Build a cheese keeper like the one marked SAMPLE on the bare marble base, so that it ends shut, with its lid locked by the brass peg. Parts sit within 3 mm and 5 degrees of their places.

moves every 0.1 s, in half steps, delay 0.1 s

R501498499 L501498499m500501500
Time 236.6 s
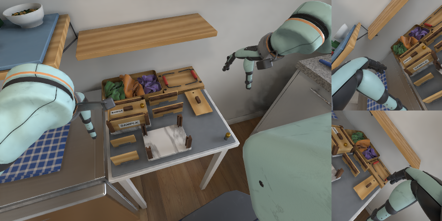C551 R553581348500600500456500590081t513490603i518589604m503589605e635560332 L450583310500600500544500410081t513510603i518411604m503411605e415563235

L504508498500502500500t500494501i500506501m500506500
L507526498500504500500t500489501i500511501m500512500
R500496497 L513550498500508500500t500488501i500512501m500512500
L517570499500510500500t500488500i500511500m500512500
L518584501500512500500t500489500i500511500m500512500
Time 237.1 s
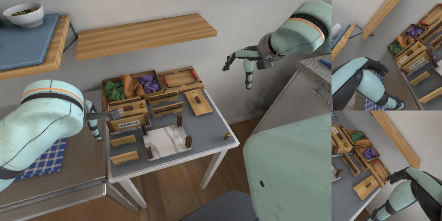C551 R553581348500600500456500590081t513490603i518589604m503589605e634560332 L452591310500600500540500409064t513499605i518423606m503422605e414567234

L520592502500514500500t500488500i500510500m500512500
L518594501500512500500t500488500i500511500m500512500
L517592499500510500500t500489500i500510500m500505500e499570504
L515588498501508499500t500497500i500506500m500505500
L511582499503506500500t500497500i500504500m500504500
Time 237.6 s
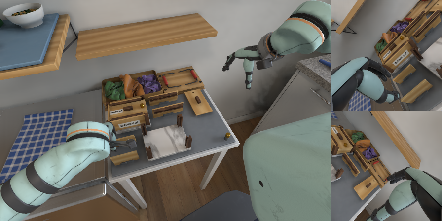C551 R553581348500600500456500590081t513490603i518589604m503589605e634559332 L456617311500600499530499405031t513482605i518439606m504438605e413582235

L507568498501504501500t500497499i500504499m500502499
L504550498t501488497i500508498m500504499
L503528497500502500500t500498500i500502500m500501500
L500508497t500502501i500497501
hold
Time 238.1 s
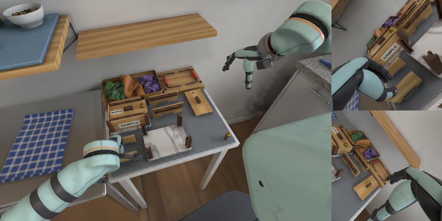C551 R553581348500600500456500590081t513490603i518589604m503589605e634559332 L458632311500600500527500404020t513476604i518445605m504442605e413594234

L501496499
hold
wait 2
L503494497
hold
hold
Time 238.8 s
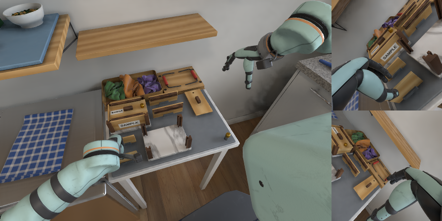C551 R553581348500600500456500590081t513490603i518589604m503589605e634560332 L458632311500600500527500404026t513480605i518442606m504442605e413594234

L500500497
L500510497
L501522499
L501530499
L500534497
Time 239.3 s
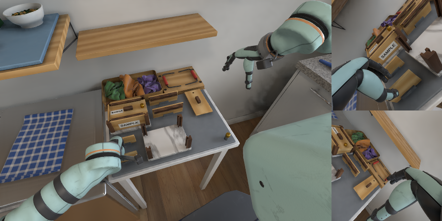C551 R553581348500600500456500590081t513490603i518589604m503589605e634559332 L458635311500600500527500404026t513480605i518442606m504442605e413596233

L500526497
L501516499
hold
hold
hold
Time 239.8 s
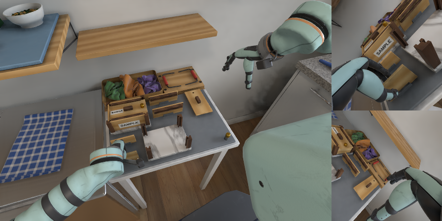C551 R553581348500600500456500590081t513490603i518589604m503589605e634560332 L458641311500600500527500404026t513480605i518441606m504442605e414600233

Lt501488500i500508500m500509501
hold
Li500508500m500510500
Li500506499
Lm500503499
Lm500502499
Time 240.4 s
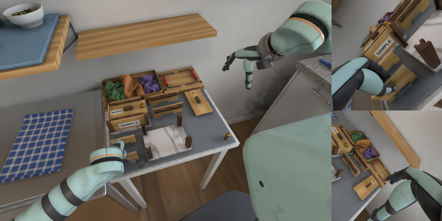C551 R553581348500600500456500590081t513490603i518589604m503589605e634560332 L458641311500600500527500404005t514469605i518451606m504452606e414600233

Lt499498499m500503498
Lt499497498i500501500m500504498
hold
Lt499496498i500501500m500504498
Lt499495498i500502500
hold
L500494497
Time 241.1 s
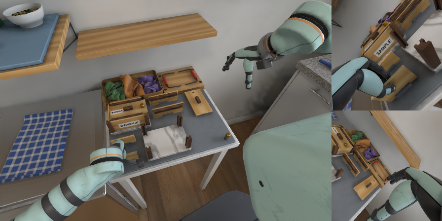C551 R553581348500600500456500590081t513490603i518589604m503589605e634559332 L458641311500600500527500404003t513469604i518453605m503454605e414600233

L500478497
L501458499500498500500
L504436501500492500500
L507422504499484499500
L513422509499472499500
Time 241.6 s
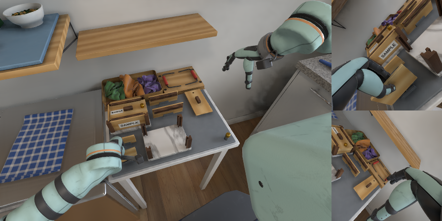C551 R552581348500600500456500590081t513490603i518589604m503589605e634559332 L458633311500600500530500405003t513469604i518453606m503454605e414595235

L519432515499458499500
L524446519497446500500
L526462521497440500500t499499501i500501499m500498501
L531476523499434499500t499499502i500502499m501498502
L531484523499432499500i500502498m501497502
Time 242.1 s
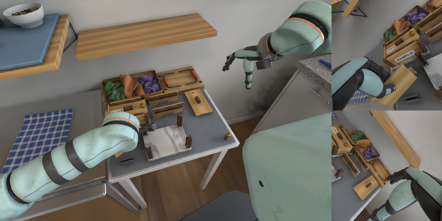C551 R553581348500600500456500590081t513490603i518589604m503589605e634559332 L463617316501600499566498425003t513469604i518453606m503454605e419578253

L529490521499436499500t500496500i499503498e567404569
L531496517499438499500t500495499i499502499m500501500e594354554
L528496517499438499500t501494498m500502499e634324541
L522492520500436500500e654352533
L519492520503440500500e646406527
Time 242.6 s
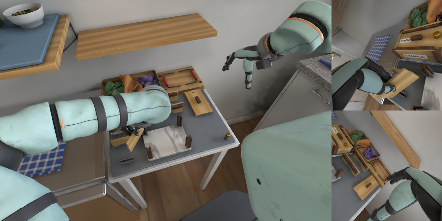C551 R552581348500600500456500590081t513490603i518589604m503589605e634559332 L472617322504600497597496478003t512468606i517453605m504451607e443543271

L519496518503446500500e623450525
L513500515501458499500e592480521
L509504508501470499500e562496518
L504504501500482500500e535502513
L501498499
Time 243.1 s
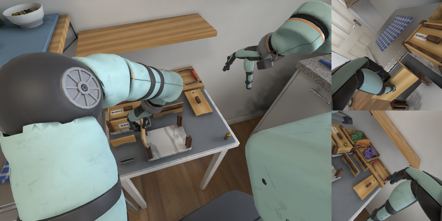C551 R553582348500600500456500590081t513490603i518589604m503589605e634560332 L477617327505600501597495524003t512468605i517453605m504451606e473529277

hold
hold
hold
hold
hold
L497498494
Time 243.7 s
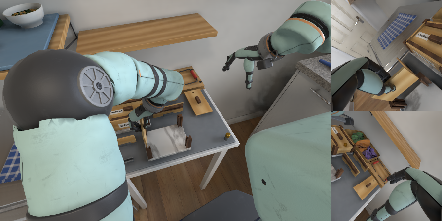C551 R553581348500600500456500590081t513490603i518589604m503589605e634559332 L477617327505600501596495527003t512468605i517453605m504451606e475529277

hold
L498498496
hold
hold
L501498499499494504500e520504508
L504498498496490507500e540506512
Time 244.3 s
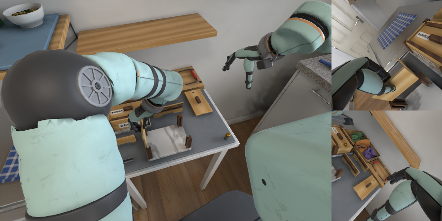C551 R553581348500600500456500590081t513490603i518589604m503589605e634559332 L477617327504600501596496527003t512468605i517453605m504451606e475529277

L506500500497492506500
L504502498499494504500e523508510
L500502497500496503500
hold
hold
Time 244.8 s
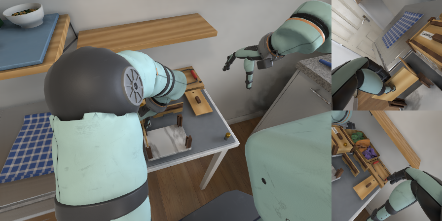C551 R553581348500600500456500590081t513490603i518589604m503589605e634559332 L478618328499600499594501533003t512468605i517453605m504451606e482529279

hold
hold
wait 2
L497500497
L497502497
L500504497
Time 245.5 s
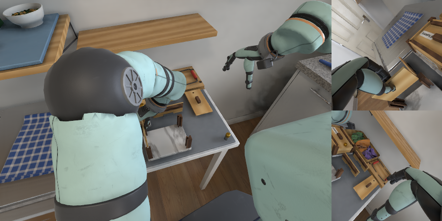C551 R553581348500600500456500590081t513490603i518589604m503589605e634559332 L477619328500600499594501533003t512468605i517453605m504451606e482530279

L500504497
L498504496
L498502496
L500500497
hold
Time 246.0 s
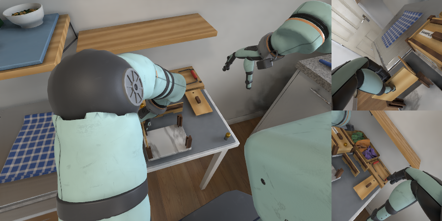C551 R553581348500600500456500590081t513490603i518589604m503589605e634559332 L477620327500600499594501533003t512468605i517453605m504451606e482530280

hold
L500510497
L500522497e512516514
L499534499e515520516
L500540497e512526519
L498542496
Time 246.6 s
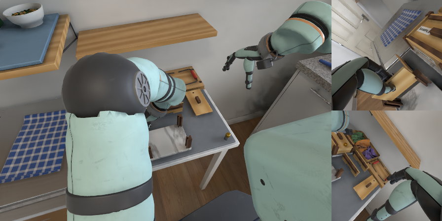C551 R553581348500600500456500590081t513490603i518589604m503589605e634559332 L477626328500600499594501533003t512468605i517453605m504451606e484533282

L498538496
L500528497
L500516497
L498506496
hold
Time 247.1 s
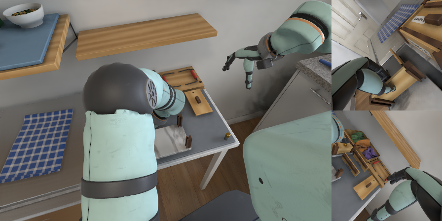C551 R553581348500600500456500590081t513490603i518589604m503589605e634560332 L477635328500600499594501533003t512468605i517453605m504451606e485539286

hold
hold
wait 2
L499500499497500500500
L499502499496500499500
L500504500497500497500
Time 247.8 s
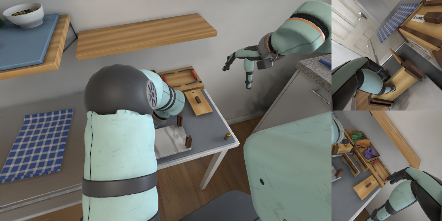C551 R553581348500600500456500590081t513490603i518589604m503589605e634560332 L477636328500600498594501533003t512468605i517453605m504451606e485539286

L500504497497500497500
hold
L500498497t500500499i501501501m499502499
Lt500501498m499504498
Lt500501497i502503500m499505496
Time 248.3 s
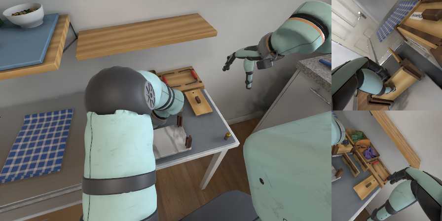C551 R553581348500600500456500590081t513490603i518589604m503589605e634560332 L477637328501600496594500533004t512468605i518452606m503452606e484540287

Lt500500498i501502500m500504498
L500496497t500499501i499500500m500501500
L500492497t500499502i499498500m500498501
L500488497t500500502i499498500m500497501
L500484497t500501500i500497499m500497500
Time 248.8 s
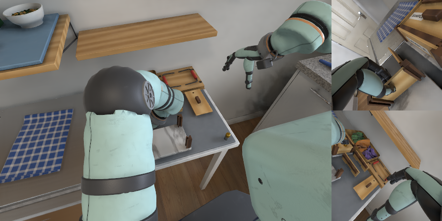C551 R553581348500600500456500590081t513490603i518589604m503589605e634560332 L477636328501600496594500533005t512470605i518452606m503451606e484540287

L498466496500502500500t500503500i500497500m501497500
L494450497501508499500t501507500i500493500m501494500
L483456498501530499500t501510500i500491500m501492500
L470468500501552501500e458472475
L463480502501564501500
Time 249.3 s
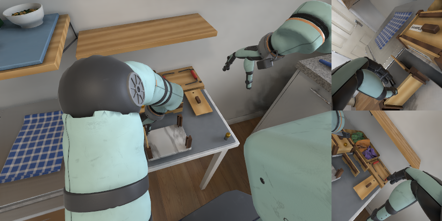C551 R553581348500600500456500590081t513490603i518589604m503589605e634560332 L475627328501600496599500517021t512477605i518444606m504444606e482534282

L462488503503570500500
L460494502503574500500
L462496500503576500500e399504459
L462500500501576499500e362536453
L459502500503574497500e364550444
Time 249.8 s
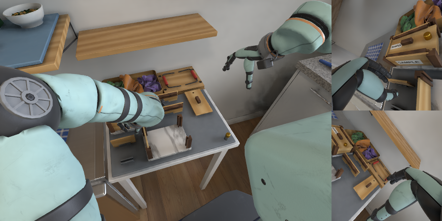C551 R553581348500600500456500590081t513490603i518589604m503589605e634560332 L465625329499600498586500450026t512480605i518441605m504441606e461529272

L458506502504570498500e391546441
L462512500504568498500
L466522502501562499500
R503498497 L472532501501552499500
L480536501501536499500
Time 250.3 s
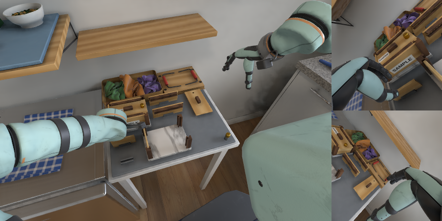C551 R553581347500600500456500590081t513490603i518589604m503589605e635560332 L455630330499600500539500408026t512480605i518441605m504441606e433542258

L489536498501520499500
L496522499
hold
hold
L501498496
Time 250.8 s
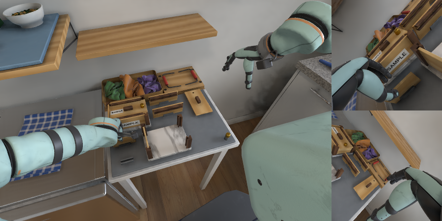C551 R553581348500600500456500590081t513490603i518589604m503589605e635560332 L453636331500600501526501404026t512480605i518441605m504441606e428548256

L500500497
L500510497499500499500
L501522499
L501530499
L500532497
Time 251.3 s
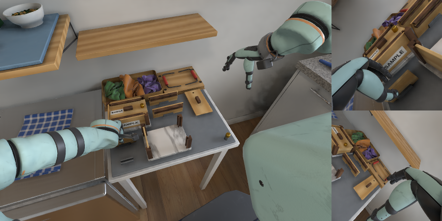C551 R553581348500600500456500590081t513490603i518589604m503589605e635560332 L453640331501600500526500404026t512480605i518441605m504441606e427550257

L500524497
L503514497
hold
L500498497
hold
hold
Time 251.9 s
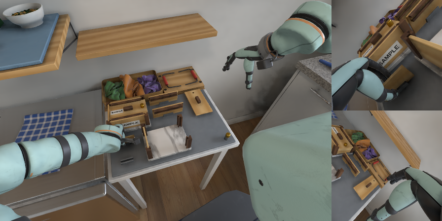C551 R553581348500600500456500590081t513490603i518589604m503589605e635560332 L453645331501600500527500404026t512480605i518441605m504441606e426555259

L501498499
Le509496511
hold
hold
Lt501488500i500508501m499510500
hold
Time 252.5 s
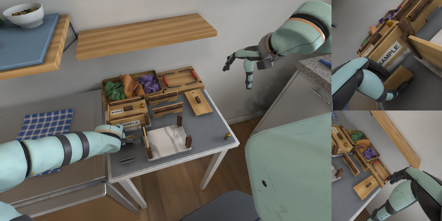C551 R553581348500600500456500590081t513490603i518589604m503589605e635559332 L453645331501600500527500404026t513480605i518442606m504442606e427554259

Li500509500m500510500
Li500507498m500505499
Li500504499
Lm500502499
Lt500497499i500502500m501502499
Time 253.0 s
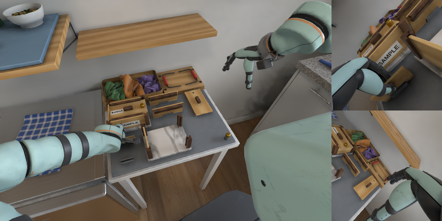C551 R553581348500600500456500590081t513490603i518589604m503589605e635559332 L453645331501600500527500404005t513470605i518452605m503452606e427554259

Lt500496498m501503498
Lt499495497i499503499
Li499503499m500504499
Lt499494498i499504498
Lt499494499
Lt499493500i500503499m499502500
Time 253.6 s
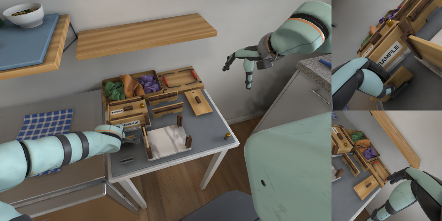C551 R553581348500600500456500590081t513490603i518589604m503589605e635559332 L453645331501600500527500404003t513469604i517454605m504454605e427554259

hold
hold
L500496497
hold
hold
L501478499
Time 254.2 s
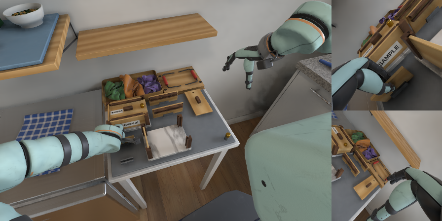C551 R553581348500600500456500590081t513490603i518589604m503589605e635559332 L453645331501600500527500404002t512468605i517453605m502453606e427554259

L503456497
L508436497499504501500
L517422499499510501500
L530420503500520500500
L543428504499530499500
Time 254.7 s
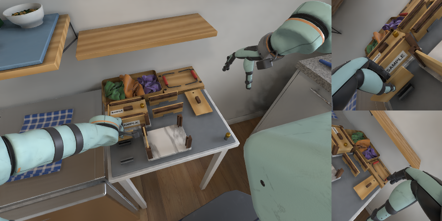C551 R553581348500600500456500590081t513490603i518589604m503589605e635559332 L455632331500600500523500403002t512468605i517453605m502453606e429545255

L554442506499540499500
L561454507499546499500
L567466507497548500500
L571476505497550500500
L574484505499554499500
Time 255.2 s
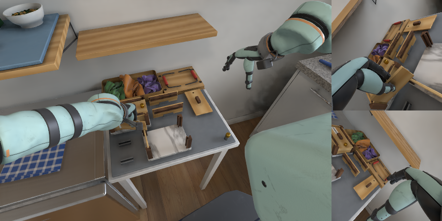C551 R553581348500600500456500590081t513490603i518589604m503589605e635559332 L470618333500600498485498401002t512468605i517453605m502453606e434537254

L575492506499556499500
L575496506497556500500
L574498508497554500500
L573500507499552499500
L571502505500552500500
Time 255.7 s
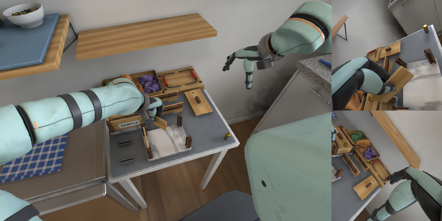C551 R553581348500600500456500590081t513490603i518589604m503589605e635559332 L491616335497600496438495422002t512468605i517453605m502453606e435545264

L570504504500552500500
L567506504500548500500
L561508504500544500500e532540545
L553510505500538500500e534532539
L538514502500528500500
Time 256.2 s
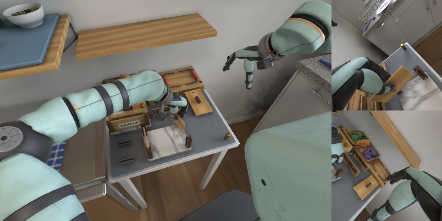C551 R553581348500600500456500590081t513490603i518589604m503589605e635559332 L510618337495600497409494459002t512468605i517453605m502453606e442557278

L524516497500518500500
L511510497
L503500497501502499500
hold
hold
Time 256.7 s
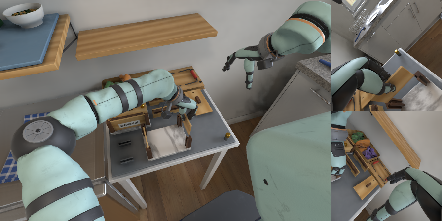C551 R553581348500600500456500590081t513490603i518589604m503589605e635559332 L516621338495600497404495473002t512468605i517453605m502453606e446562283

L497498494503502497500
L494500492505504494500
L494504492505502494500
L494504495504502496500
L498502496
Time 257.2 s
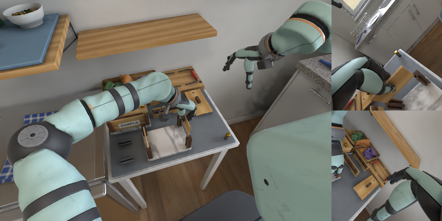C551 R553581348500600500456500590081t513490603i518589604m503589605e635559332 L515622337498600500403499475002t512468605i517453605m502453606e444564281

L500500497500500500500
L500498497
hold
hold
L500498497
L500500497
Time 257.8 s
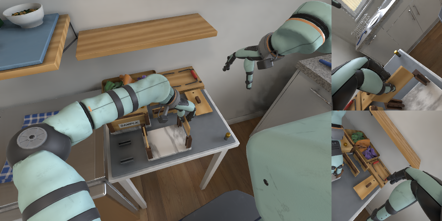C551 R553581348500600500456500590081t513490603i518589604m503589605e635559332 L515622337499600501403499475002t512468605i517453605m502453606e443565281

L500502497499498499500
L500502497
L500502497500500500500
L500504497
L500504497
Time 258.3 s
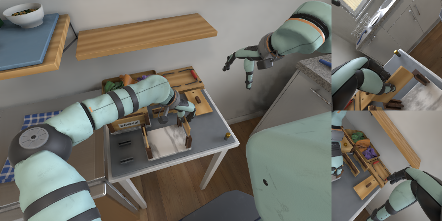C551 R553581348500600500456500590081t513490603i518589604m503589605e635559332 L515623337499600500403499475002t512468605i517453605m502453606e444566281

L498502496
L498500496
hold
hold
L499508499503500500500
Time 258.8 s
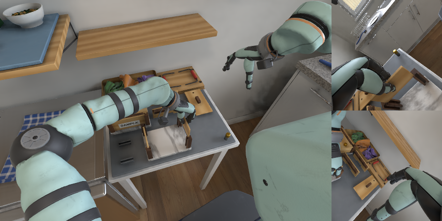C551 R553581348500600500456500590081t513490603i518589604m503589605e635559332 L515625337499600500403499475002t512468605i517453605m502453606e443566281

L499522499
L500532497
L500540497
L500542497e503526508
L498540496e505520507
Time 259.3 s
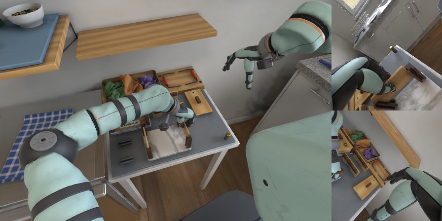C551 R553581348500600500456500590081t513490603i518589604m503589605e635559332 L515633337499600501403500475002t512468605i517453605m502453606e443571282

L498530496e502520504
L500520497
L500514497
L499506499
hold
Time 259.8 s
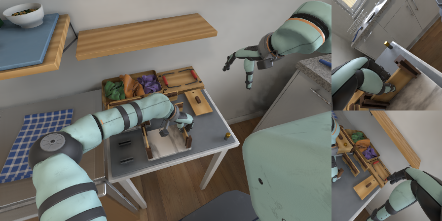C551 R553581348500600500456500590081t513490603i518589604m503589605e635560332 L515641337499600501403500475002t512468605i517453605m502453606e444575283

hold
Rt500502501i500498501m500497500 Lt500500499i501500500m501500499
R496498499t500508501i500492501m500492500 L500496497i501500500
R486506506t500511501i500489501m500488500 L500490497t500501500i500499500m500499500
R472516515500502500500t500512500i500488500m500488500 L500482497i499499500
R454530526500504500500t500511500i500489500m500488500 L498468496t500501500i499498500m499498500
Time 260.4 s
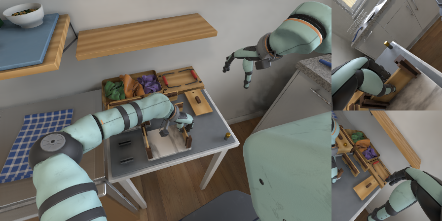C551 R552582349500600500456500590072t513497605i518581606m503582605e633560333 L515640337499600501403500475005t512470605i518452606m503452606e444575283

R439540537501506501500t500512500i500489500m500488500 L497452494t500502500i500497500m499497500
R427548544501508501500t500512500i500489500m500488500 L494432492t500506500i500494500m500494500
R420554549501508501500t500510500i500496500m500498500 L488418484t500510500i500490500m500491500e489450482
R419556550503508500500t500501500i500499500m500499500e421528533 L476416467t501513499i500486500m501487499
R419556550503508500500t500499500i500499500m500499500e422522526 L464424451t501515499i500483500m501485499
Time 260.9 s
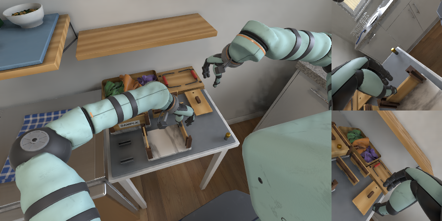C551 R535595360500600499461501592039t513514605i518565606m503565605e617566343 L514626336499600502403500475016t512475605i518446606m502446606e442566280

R417556549501506501500t501511498i500490498m500493499e423514519 L452438434t501513500i500487500m501487500
R421556548501506501500t500501500i500497500m500498500e426514513 L441454425t500509500i500493500
R424554547503506503500t500506499i500496499m500497499e424516509 L435470417
R428556546503506503500t499497501i500503501m500500501 L432484411
R433556544503506503500e422526502 L431492410
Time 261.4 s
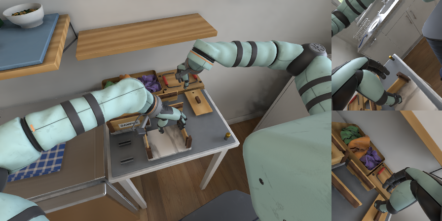C551 R513611375501600499467502594031t513518604i518561605m503563605e596570348 L500611319500600503403500474049t512492605i518429606m503430606e428556261

R437556543503506503500m500501500e423526498 L432496411496502499500
R444552538503506503500 L434500412
R453552530501506501500 L437500415496500502500
R468544520e454520491 L444502422
R484534512 L453504433
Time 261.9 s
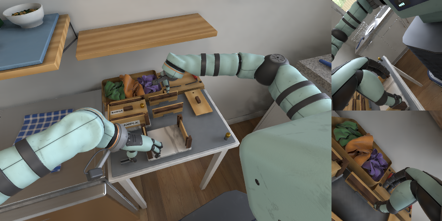C551 R496627386501600499473501596034t512516605i518563606m503563605e576578347 L481610295500600502403500475050t512492605i518429606m503430606e416557232

R495516506503500503500 L465506449
R501504501 L476506467
L489504482
hold
hold
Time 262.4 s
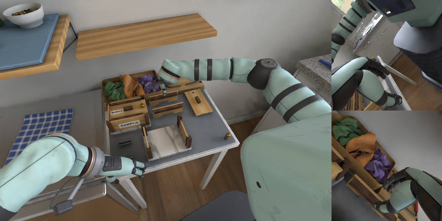C551 R493632387500600500473500596034t512516605i518563606m503563605e573579346 L472612283500600501403500475050t512492605i518429606m503430606e415558216

hold
hold
hold
R504494498
R506492497 L504498501
hold
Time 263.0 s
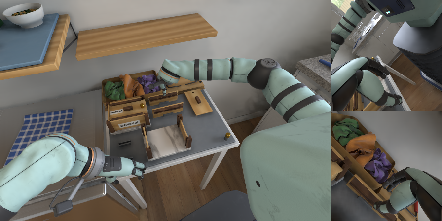C551 R493632388500600500473500596034t512516605i518563606m503563605e573579347 L472612283499600500403500475050t512492605i518429606m503430606e415558216

hold
R504508501
R504520501
R506528500
R504530498
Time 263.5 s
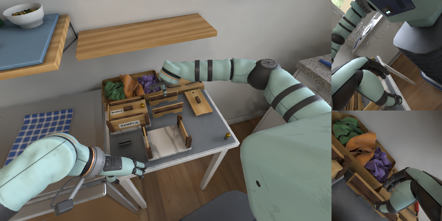C551 R494634388500600500473500596034t512516605i518563606m503563605e573580347 L472612283499600500403500475050t512492605i518429606m503430606e415558216

R501522499
R501512499
R504504498
hold
hold
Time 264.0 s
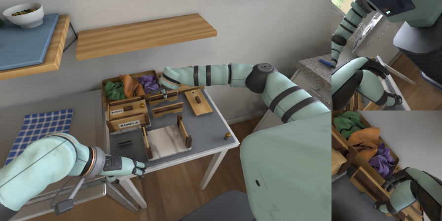C551 R494640388500600500473500596034t512516605i518563606m503563605e573584346 L472612283499600500403500475050t512492605i518429606m503430606e415558216

R501496499
Rt501509500i500494500m500494501
Rt501510500i500490500m500490501
Rm500490500
hold
hold
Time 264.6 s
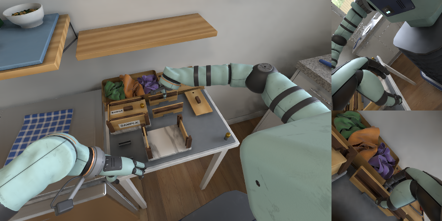C551 R494639388500600500473500596016t513525605i518554606m503554606e573584346 L472612283500600500403500475050t512492605i518429606m503430606e415558216

Rt500502499i500498499
Rt500503498i500497499m500498499
Rt500504498i500497499m500497499
Rt500505498i500497499
Rt500506499i500496499m500497499
Rm500497499
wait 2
R503478497
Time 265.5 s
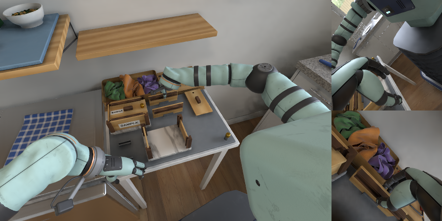C551 R494639388500600500473500596014t513526604i518552605m503552605e573584346 L472612283499600500403500475050t512492605i518429606m503430606e415558216

R503456497
R504436496
R502418491 L503496497
R502410477
R501412457499500499500
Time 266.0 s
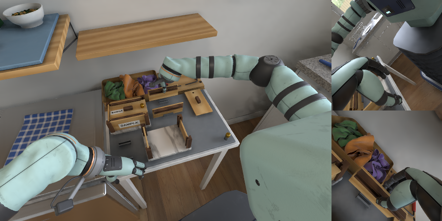C551 R494627387500600500473500596014t513526604i518552605m503552605e574576347 L472612283500600500403500475050t512492605i518429606m503430606e415558216

R502438429
R500470402e501474496
R501488390e496484496
R499496388e484486494
R499500397497500497500
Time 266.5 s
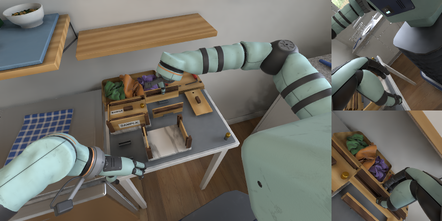C551 R494613366500600500473500596013t513526604i518552605m503552605e576565345 L472612283500600500403500475050t512492605i518429606m503430606e415558216

R500502414
R501506436
R501508455
R502504477
hold
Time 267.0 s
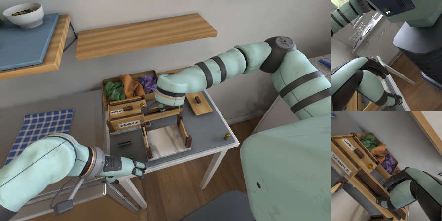C551 R493615345501600500473501596013t513526604i518552605m503552605e571561344 L472612283500600500403500475050t512492605i518429606m503430606e415558216

hold
hold
R503500497501500501500
R504504496504498504500
R504506496504496504500e504500501
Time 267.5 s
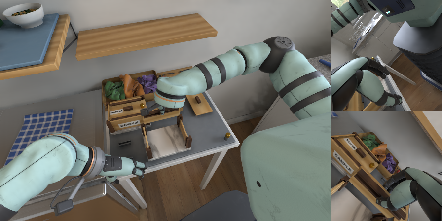C551 R493616344501600500473501596013t513526604i518552605m503552605e571562343 L472612283499600500403500475050t512492605i518429606m503430606e415558216

R504506498e501492499
R503504500
R503504500
R503504500
R504504498
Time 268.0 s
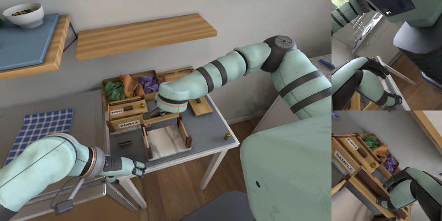C551 R493618344499600502471498596013t513526604i518552605m503552605e571561343 L472612283499600500403500475050t512492605i518429606m503430606e415558216

R504504498
R503504497
hold
hold
R503498500
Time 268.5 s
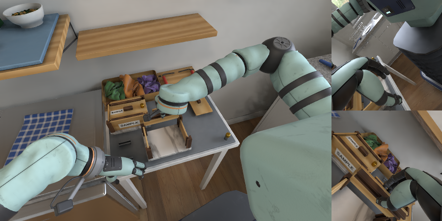C551 R493620344499600502472498596013t513526604i518552605m503552605e571562344 L472612283500600500403500475050t512492605i518429606m503430606e415558216

hold
hold
R503508500
R503520500499500501500
R503530500e496514502
R503540500e490510499
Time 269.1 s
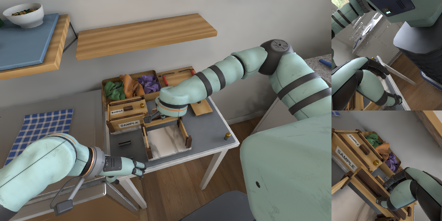C551 R493623344499600501472499596013t513526604i518552605m503552605e571564344 L472612283500600500403500475050t512492605i518429606m503430606e415558216

R503542500e492514500
R503538500e492516500
R503530500e489510498
R504522498e491504498
R504512498
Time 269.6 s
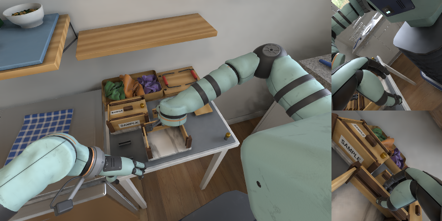C551 R493634345499600501472499596013t513526604i518552605m503552605e568566344 L472612283500600500403500475050t512492605i518429606m503430606e415558216

R503506500
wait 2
Rt499501500i500501500m500501500
R501496499t499500500i500501500m500501500
R501490499t500499500
R503484500m500501500
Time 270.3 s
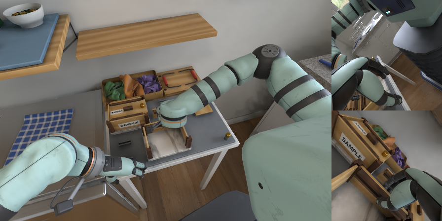C551 R493636344499600501471499596015t513525605i518553605m503553605e568567344 L472612283500600500403500475050t512492605i518429606m503430606e415558216

R504466504t501498500i500501500m500501500
R508452512t500498500i500503500m500503500
R515456546499502499500t500495500i500506500m500506500
R524472581t500493500i500508500m500508500
R527494592499502499500
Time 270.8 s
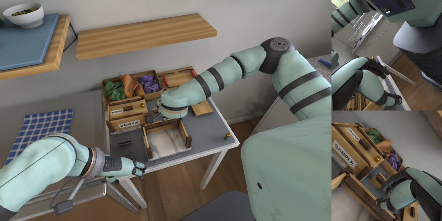C551 R494627349499600501472499596022t513522605i518556605m503556605e572562344 L472612283500600500403500475050t512492605i518429606m503430606e415558216

R525510585i500504500m500504500
R518522557
R513528528
R506518508
hold
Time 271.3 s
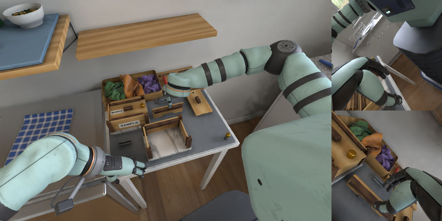C551 R500631368500600499473501596034t513516605i518562605m503563605e579566346 L472612283499600500403500475050t512492605i518429606m503430606e415558216

hold
hold
R501508499501502499500
R501518499
R503524500500500500500
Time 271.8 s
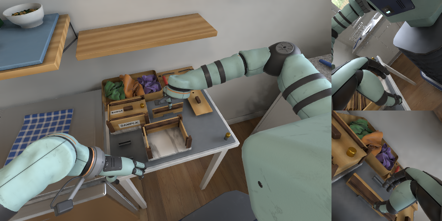C551 R499633368500600500474500596034t513516605i518562605m503563605e578567346 L472612283499600500403500475050t512492605i518429606m503430606e415558216

R503526500
R501520499
R503510497
R503504497
hold
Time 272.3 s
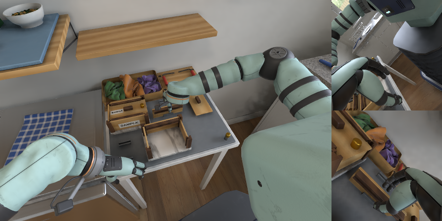C551 R499639368500600500474500596034t513516605i518562605m503563605e577571347 L472612283499600500403500475050t512492605i518429606m503430606e415558216

hold
R503496500
hold
hold
Rt501510500i500490500m500490500
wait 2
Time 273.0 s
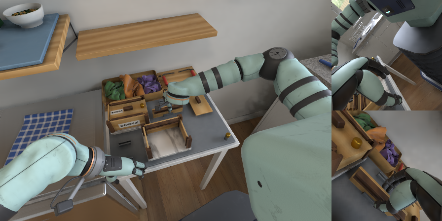C551 R499639368500600500474500596025t514520605i518558606m503558606e577571347 L472612283499600500403500475050t512492605i518429606m503430606e415558216

hold
Rt500502500
Rt500503499i499498500m500498500
Rt499505499i499497500m501497500
Rt499506498m501496499
Ri500496499
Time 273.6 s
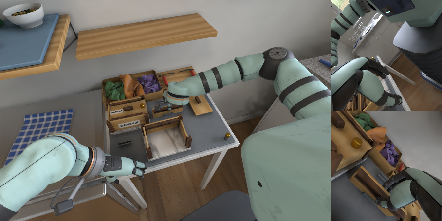C551 R499639368500600500474500596015t514525605i517553606m503553606e577571347 L472612283499600500403500475050t512492605i518429606m503430606e415558216

Rt499506498i500496498m500496498
hold
Rt499507498m499497497
R503494497i501497498
R503476497
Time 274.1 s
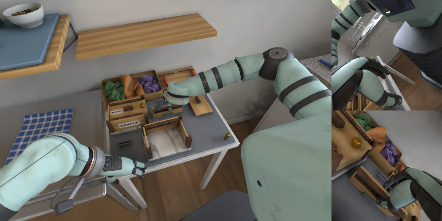C551 R499640368500600500474500596013t513526604i517552605m504552605e577571347 L472612283499600500403500475050t512492605i518429606m503430606e415558216

R501454499500502500500
R503434494500510500500e497468494
R502420489500520500500e492460490
R503424481500536500500
R502436472500550500500
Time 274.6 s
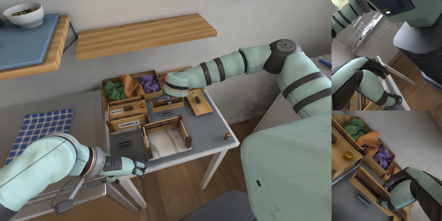C551 R499627367500600500481500598013t512526604i519552604m503552604e577563346 L472612283499600500403500475050t512492605i518429606m503430606e415558216

R500450467499558499500
R501464466499564499500
R503474464501570499500
R502482462501572499500
R504488460500572500500
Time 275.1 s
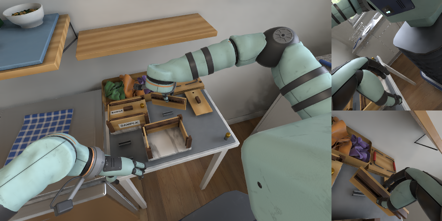C551 R499615359500600500537500593013t512526604i519552604m503552604e564553338 L472612283499600500403500475050t512492605i518429606m503430606e415558216

R504492460500574500500
R504496460500576497500e448514474
R502498459499574499500
R502498459500574500500
R504498460500574500500e467506480
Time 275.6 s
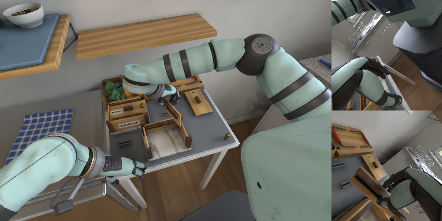C551 R499613348500600499588501547013t512526604i519552604m503552604e551554331 L472612283499600500403500475050t512492605i518429606m503430606e415558216

R504498460500574500500e472502483
R504496460500574500500e483506489
R504496460500574500500e494512500
R504498460500574500500e508520512
R504498460499574501500e521532527
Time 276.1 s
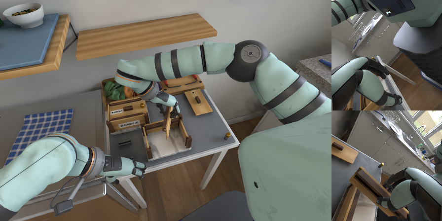C551 R499613337499600500597501477013t512526604i519552604m503552604e546555328 L472612283499600500403500475050t512492605i518429606m503430606e415558216

R507498460499574501500
R507500460499574501500
R505500462499572501500
R504498466497568500500
R503500470497560500500
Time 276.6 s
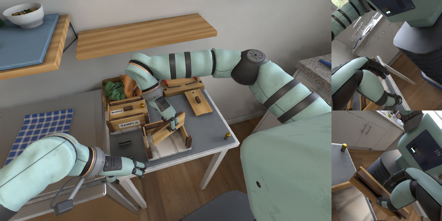C551 R499613326500600501559501419013t512526604i519552604m503552604e555568338 L472612283500600500403500475050t512492605i518429606m503430606e415558216

R503506476499544501500
R502510483499528501500
R502506491499514501500
hold
hold
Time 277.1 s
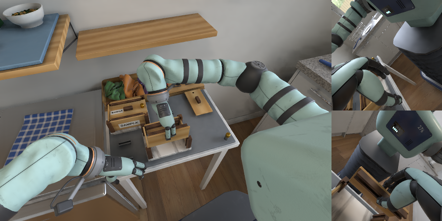C551 R499615321500600500526500403013t512526604i519552604m503552604e562579343 L472612283500600500403500475050t512492605i518429606m503430606e415558216

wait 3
R503500500
hold
R504498498
R504496498
hold
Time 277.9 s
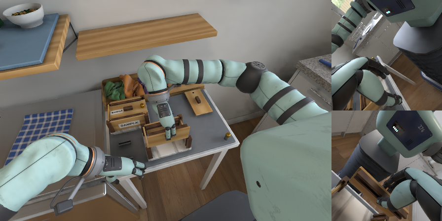C551 R499616321500600500526500403013t512526604i519552604m503552604e562579343 L472612283500600500403500475050t512492605i518429606m503430606e415558216

R503500500501500499500
R503504500501502496500
R501506499501502496500
R501506499
R503506497
R504504498
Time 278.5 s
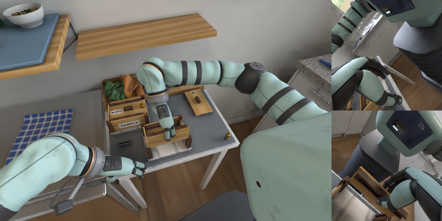C551 R499617321502600501525500403013t512526604i519552604m503552604e561580342 L472612283500600500403500475050t512492605i518429606m503430606e415558216

R504504498
R503504500
R501504499
R503502497
R504502498
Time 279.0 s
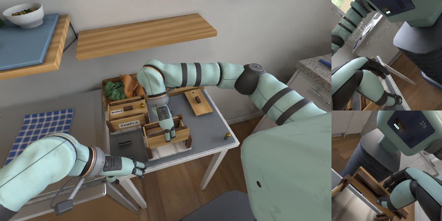C551 R499619321502600501525500403013t512526604i519552604m503552604e561581342 L472612283499600500403500475050t512492605i518429606m503430606e415558216

hold
hold
hold
R501508499499500499500
R501522499
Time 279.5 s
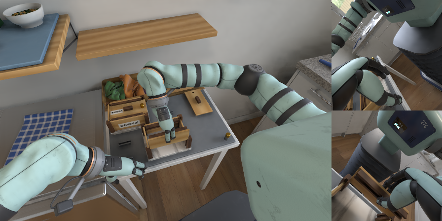C551 R499620321502600501525500403013t512526604i519552604m503552604e562581342 L472612283499600500403500475050t512492605i518429606m503430606e415558216

R501532499
R503540500
R504542498
R504538498
R504530498
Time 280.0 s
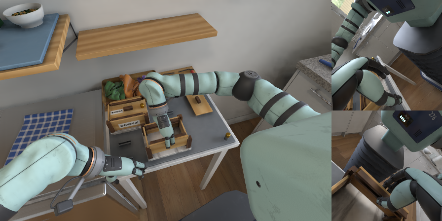C551 R499631321503600500525499403013t512526604i519552604m503552604e561587342 L472612283500600500403500475050t512492605i518429606m503430606e415558216

R503522497
R503512497
R503506500
hold
hold
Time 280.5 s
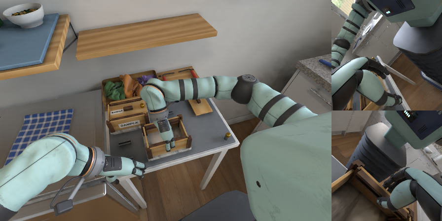C551 R499636321503600500525499403013t512526604i519552604m503552604e561590342 L472612283499600500403500475050t512492605i518429606m503430606e415558216

Rt499500500i499500501m501500501
R503496500t499500500m500500501
R503492500t500499500i500500499m500500499e499506499
R504484498i501501499m499501499
R504470501500498500500t500499499i501502499m500502499
R509458511500492500500t500498500i500503500m500503500
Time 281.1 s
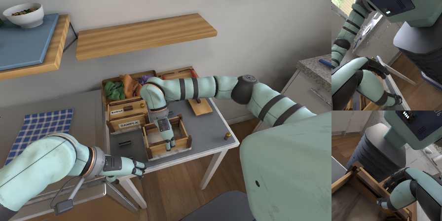C551 R499634321503600500525500403016t512524604i519553604m503553604e561591342 L472612283500600500403500475050t512492605i518429606m503430606e415558216

R520464529500478497500t500494500i500506500m500505500
R532474548501466496500i499507501m500506501
R537482561504458496500t501495500i499504501m500504501
R540488566504454496500i499502501m501502501
R541492567504452496500
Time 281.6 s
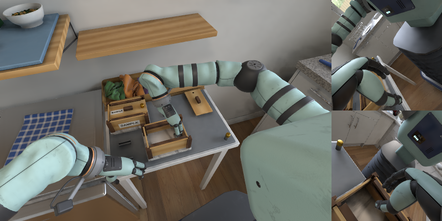C551 R506627333505600503551500414029t512518604i518561605m503560605e560577342 L472612283499600500403500475050t512492605i518429606m503430606e415558216

R543492569504450496500m500501500
R544494570506450497500
R544496573507450495500
R544496573507448495500
R544498570507448498500
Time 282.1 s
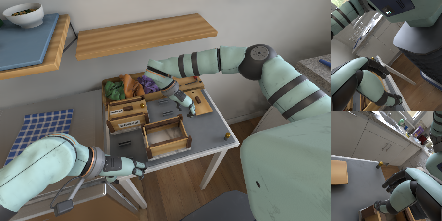C551 R517626353506599509585500447031t513518604i518561605m503561605e559564340 L472612283499600500403500475050t512492605i518429606m503430606e415558216

R544500570507448498500
R544502570508450497500
R543506569507452498500
R541512565506454500500
R541518562507456501500
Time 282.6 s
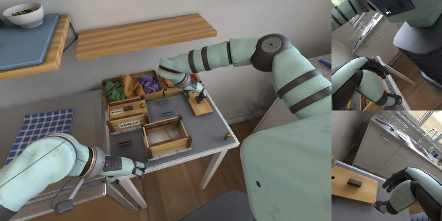C551 R528628373501599516600500491031t513518604i518561605m503561605e566558341 L472612283500600500403500475050t512492605i518429606m503430606e415558216

R538524559507458501500
R532532551506462500500
R527540541504470501500
R520542526504480501500e520534513
R509536511
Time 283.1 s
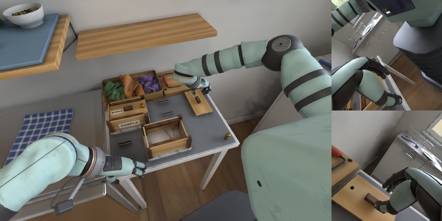C551 R536637387495598519597500524031t513518604i518561605m503561605e576561345 L472612283499600500403500475050t512492605i518429606m503430606e415558216

R503520503501496501500
R503506500
hold
hold
R501504496
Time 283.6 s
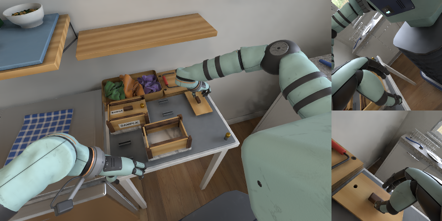C551 R537641388494598520596500528031t513518604i518561605m503561605e577565346 L472612283499600500403500475050t512492605i518429606m503430606e415558216

R501514496500502500500
R500520497
R501522499
R503516497
R503508497
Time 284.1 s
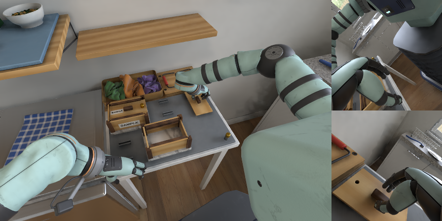C551 R537646388495598520596500527031t513518604i518561605m503561605e576568346 L472612283499600500403500475050t512492605i518429606m503430606e415558216

R501502499
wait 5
R501496499
hold
hold
Rt501505500i500494500m500493500
Rt501510500i500491500m500490500
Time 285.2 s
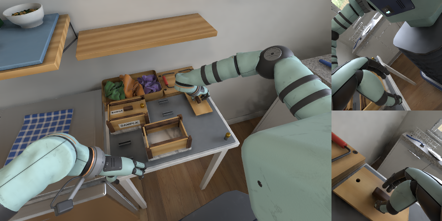C551 R536647387495598520596500527031t513518604i518561605m503561605e576569346 L472612283499600500403500475050t512492605i518429606m503430606e415558216

Ri500491500
Ri500495500
hold
Rt500503500i500498499m501498500
Rt500505500i500497499m501497500
Rt500506500i500496499m501496500
Rt500507499i500495499m501495500
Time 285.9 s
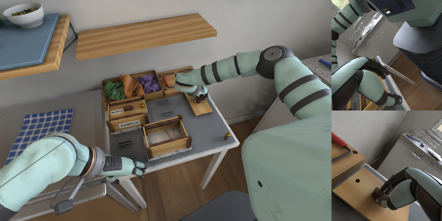C551 R536647387495598520596500527013t514526605i518552605m504552606e576569346 L472612283499600500403500475050t512492605i518429606m503430606e415558216

Rt500508498
Rt499509497i500495499m500495498
hold
R503494500
R501478499
R503456497
R502434491500506500500
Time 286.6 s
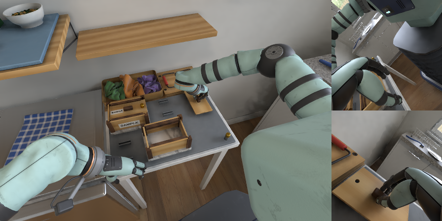C551 R536644388494598520596500527012t513526605i518551606m504551606e576568346 L472612283499600500403500475050t512492605i518429606m503430606e415558216

R504420484500514500500
R503418473500526500500
R502426462500540500500
R502442453500550500500
R503458446499556499500
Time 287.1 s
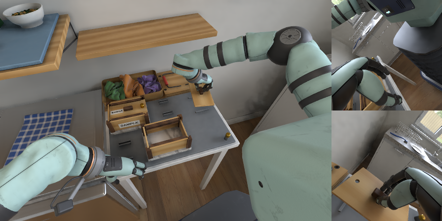C551 R537624381499598521600500503012t513526605i518551606m504551606e576555343 L472612283499600500403500475050t512492605i518429606m503430606e415558216

R503472440499560499500
R503480440500562500500
R503488438500566500500e503518508
R504496436497568500500
R506500437497566500500
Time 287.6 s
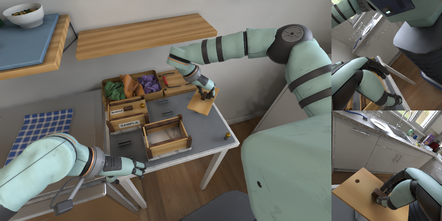C551 R537619365511598519585501447012t513526605i518551606m504551606e575554342 L472612283500600500403500475050t512492605i518429606m503430606e415558216

R506500437497566500500
R507502436497568500500
R506508440499564499500
R505530450499552499500
R504552463499538501500
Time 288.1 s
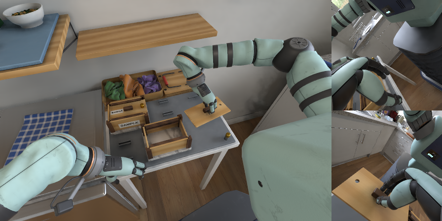C551 R538621348519598510541501409012t513526605i518551606m504551606e585564347 L472612283500600500403500475050t512492605i518429606m503430606e415558216

R503552481499522501500
R502542491
R501522496
hold
R503498497
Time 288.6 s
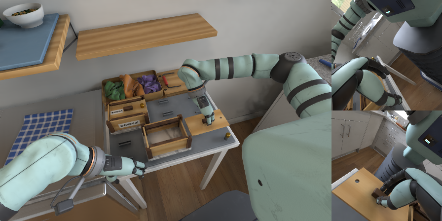C551 R538631345520598506528500404012t513526605i518551606m504551606e590576349 L472612283499600500403500475050t512492605i518429606m503430606e415558216

hold
hold
R501498499500502500500
hold
R500496497
R500494497497502500500
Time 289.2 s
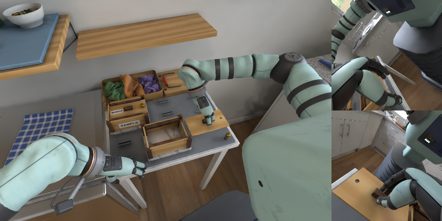C551 R538632344520598506527500404012t513526605i518551606m504551606e590577349 L472612283499600500403500475050t512492605i518429606m503430606e415558216

R497496497
R494498497500500500500
R493498496
R491496495
R491496495
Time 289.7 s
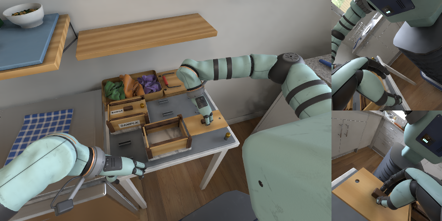C551 R537631344521598505526499404012t513526605i518551606m504551606e588577349 L472612283499600500403500475050t512492605i518429606m503430606e415558216

R491496495
R491496495
R491498495
R491498495
R490496496
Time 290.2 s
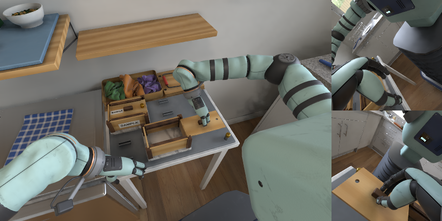C551 R534631343521598505526499404012t513526605i518551606m504551606e585577349 L472612283499600500403500475050t512492605i518429606m503430606e415558216

R490496496
hold
R500498497
hold
hold
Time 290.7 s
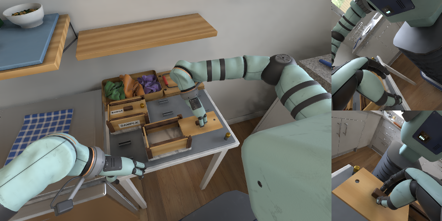C551 R531631342521598505526499404012t513526605i518551606m504551606e583577348 L472612283499600500403500475050t512492605i518429606m503430606e415558216

R488496495
R473498489
R462498485
R460498485
R455498484
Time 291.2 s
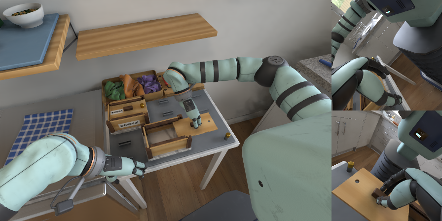C551 R525631340521598505526499404012t513526605i518551606m504551606e578578347 L472612283499600500403500475050t512492605i518429606m503430606e415558216

R451496482
R450496484
R450498484
R450498484
R451496482
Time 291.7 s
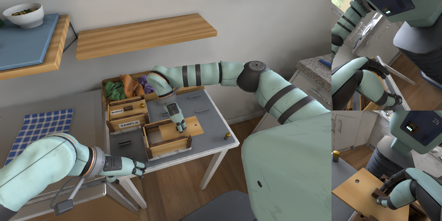C551 R510631336521598504526499404012t513526605i518551606m504551606e564579343 L472612283499600500403499475050t512492605i518429606m503430606e415558216

R455498484
R460498488
R470496489
R481496491
R493496496
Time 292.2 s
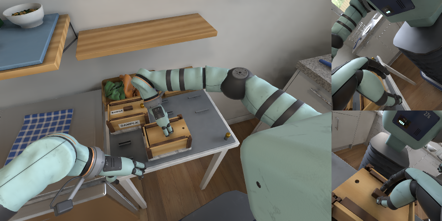C551 R499631333521598505526499404012t513526605i518551606m504551606e551579336 L472612283499600500403500475050t512492605i518429606m503430606e415558216

hold
hold
R504498498
hold
hold
R504496498t499501500i499500500m500500499
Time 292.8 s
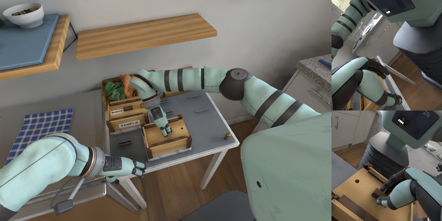C551 R498631333521598505526499404012t513526605i518551606m504551606e549579336 L472612283500600500403500475050t512492605i518429606m503430606e415558216

R504494498t499500500i500499500m500499500
R504490498t500499500i500501500m500501500
R504484498t500499500i500502500m500501500
R511472499t501498500i500503500m500502500
R525462499t500497500i500504500m500505500
R554466500499500504500t500492499i500508499m500509499e560492535
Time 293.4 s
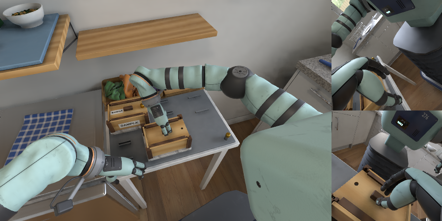C551 R498628333520598505526499404016t512524605i518553606m504552606e550577336 L472612283500600500403500475050t512492605i518429606m503430606e415558216

R582476502498500509500t500492499i500509499m500509499e596506549
R599486504498500509500i500507500
R608490504498500509500t500497500 L504496501500500500500
R611494503496500510500
R612498502495500509500m499500500
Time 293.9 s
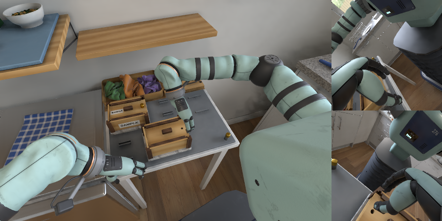C551 R520623334513599505527501404034t512516604i518563605m504562605e577577347 L472612283500600500403500475050t512492605i518429606m503430606e415558216

R611504503495500509500t500501500
R606510505496500507500
R599518504496500507500
R589530503496498507500
R574544502496500504500
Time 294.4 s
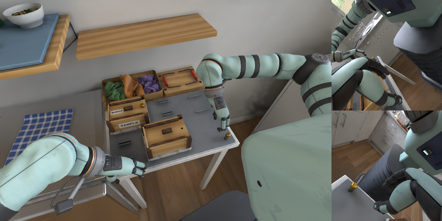C551 R548625335503600502526501404034t512516605i518563606m503563605e609578347 L472612283500600500403500475050t512492605i518429606m503430606e415558216

R554554500497500503500
R531548499 L500498497
R514536499
R504520498
hold
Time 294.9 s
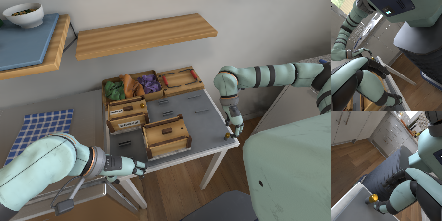C551 R561638336500600500527500404034t512516605i518563606m503563605e621582343 L472612283500600500403500475050t512492605i518429606m503430606e415558216

hold
hold
R500506497
R500516497
R500522497
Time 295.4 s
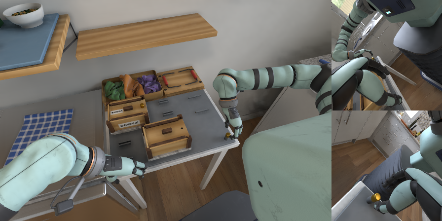C551 R560640335500600500527500404034t512516605i518563606m503563605e621583343 L472612283500600500403500475050t512492605i518429606m503430606e415558216

R500524497
R501518499
R501510499
hold
hold
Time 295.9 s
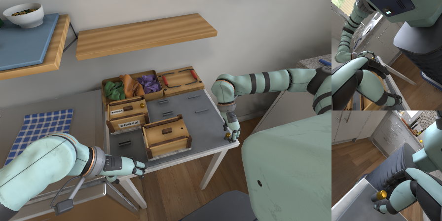C551 R560646335500600500527500404034t512516605i518563606m503563605e620586344 L472612283500600500403500475050t512492605i518429606m503430606e415558216

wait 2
Rt501507500i500495500m500494500
R501498499t501511500i500490500m500490500
Rt501510500i500490500m500490500
Ri500492500
hold
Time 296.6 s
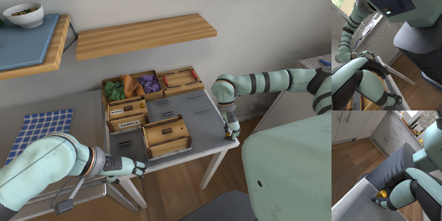C551 R560646335500600500527500404015t514526605i518554606m503553605e620586344 L472612283500600500403500475050t512492605i518429606m503430606e415558216

hold
Rt500502500i499496499
Rt500503499i499496498
Rt500504499i499495497
Rt500505498
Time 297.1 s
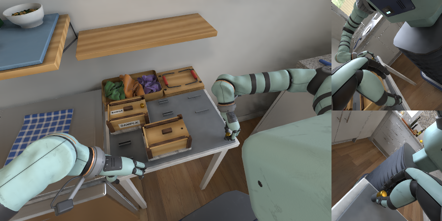C551 R560646335500600500527500404012t513526605i517551605m503552605e620586344 L472612283500600500403500475050t512492605i518429606m503430606e415558216

Rt500506498
Rt500507498i500496499
hold
hold
R501478499
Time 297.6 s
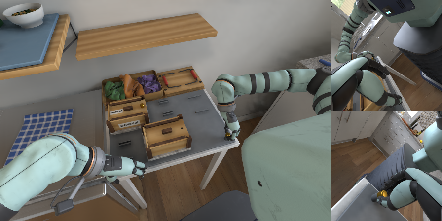C551 R560646335500600500527500404012t513528604i518552605m503552605e620586344 L472612283500600500403500475050t512492605i518429606m503430606e415558216

R500458497
R494438497
R484424499
R459426500
R431438502499500501500
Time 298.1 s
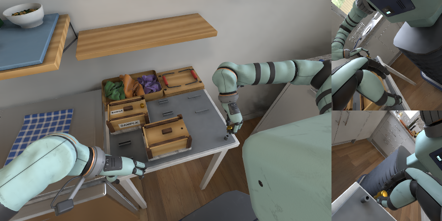C551 R557631336500600501527501404012t513528604i518552605m503552605e619580344 L472612283500600500403500475050t512492605i518429606m503430606e415558216

R411458503
R398476502
R393488502
R395496502
R405500503
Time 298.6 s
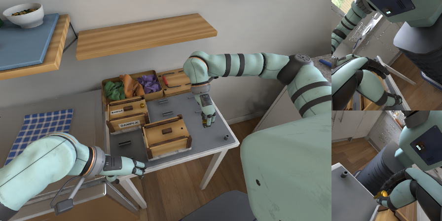C551 R531623337500600499527499404012t513528604i518552605m503552605e596578349 L472612283500600500403500475050t512492605i518429606m503430606e415558216

R419502502
R439506501
R462510500
R483506501
hold
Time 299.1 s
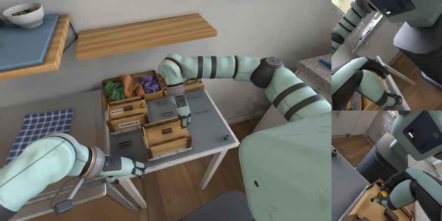C551 R513625337500600499527499404012t513528604i518552605m503552605e575579347 L472612283500600500403500475050t512492605i518429606m503430606e415558216

hold
hold
hold
R504502498503500503500
R507506498504500504500
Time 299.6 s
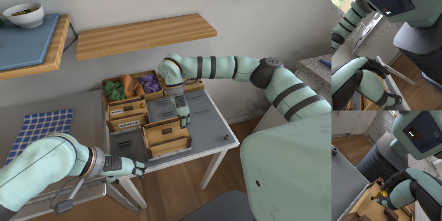C551 R513625338499600500527500404012t513528604i518552605m503552605e575579347 L472612283500600500403500475050t512492605i518429606m503430606e415558216

R507506498
R504504498
R503506500
R501508499
R501508499
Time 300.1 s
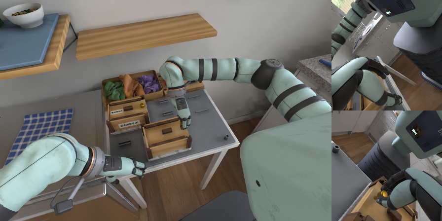C551 R513628338498600502527502404011t513528604i518552605m503552605e576581347 L472612283500600500403500475050t512492605i518429606m503430606e415558216

R504508498
R504508498
R504508498
R501508499
R501508499
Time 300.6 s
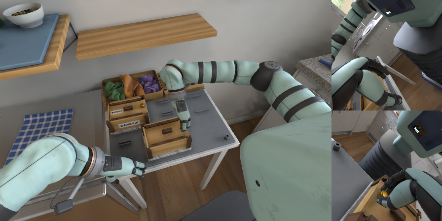C551 R513631338498600502527502404011t513528604i518552605m503552605e576582347 L472612283500600500403500475050t512492605i518429606m503430606e415558216

R501508499
R504508498
R504504498
hold
R503496500
hold
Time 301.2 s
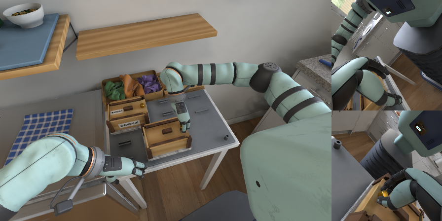C551 R513633338498600502527502404011t512528604i518551605m503552605e576584347 L472612283500600500403500475050t512492605i518429606m503430606e415558216

R503498497
R503498497
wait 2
Rt500500501i500500501
R501494499t500500501i500500501
R501490499t500499500i500501500m500501500
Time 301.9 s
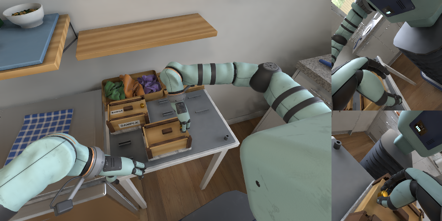C551 R513633338498600502527502404013t512527605i518552605m503552606e576584347 L472612283500600500403500475050t512492605i518429606m503430606e415558216

R504484498t500499499i500501499m500502500
R504468498t500498499i500502499m500503500
R503450497i500503500m500503500
R504432496t500492500i500509500m500508500
R504416493t500487500i500514500m500512499
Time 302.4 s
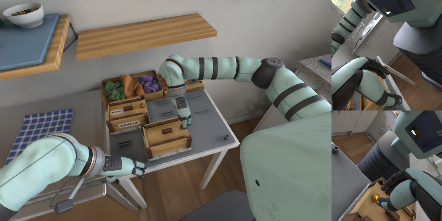C551 R513624338498600502527502404018t512525604i518555605m503556606e576580347 L472612283500600500403500475050t512492605i518429606m503430606e415558216

R506408484t501483500i500517500m500516499
R509410473t501484500i500515500m500515500
R515434454i500509500
R520466440t500494500
R517492448
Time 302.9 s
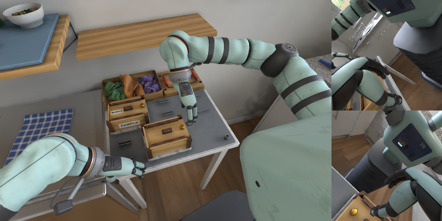C551 R515604330498600502527503404058t513504604i518575605m503575605e578568347 L472612283500600500403500475050t512492605i518429606m503430606e415558216

R514506464
R506508481
hold
hold
R504498498
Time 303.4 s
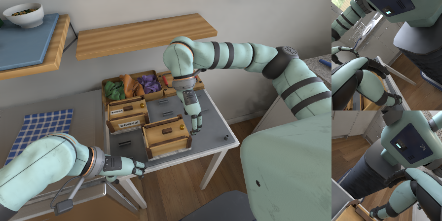C551 R517605323498600502527502404060t513503604i518575605m503576605e580571347 L472612283500600500403500475050t512492605i518429606m503430606e415558216

hold
hold
hold
hold
hold
hold
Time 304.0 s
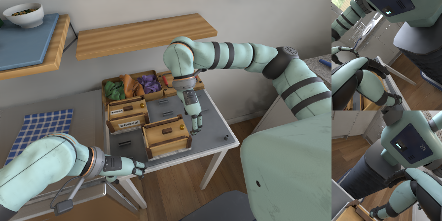C551 R517605323498600502527502404060t513503604i518575605m503576605e580571347 L472612283500600500403500475050t512492605i518429606m503430606e415558216

hold
hold
hold
hold
hold
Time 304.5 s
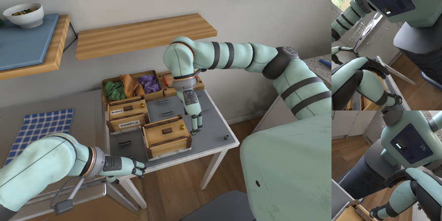C551 R517605323498600502527502404060t513503604i518575605m503576605e580571347 L472612283500600500403500475050t512492605i518429606m503430606e415558216

done
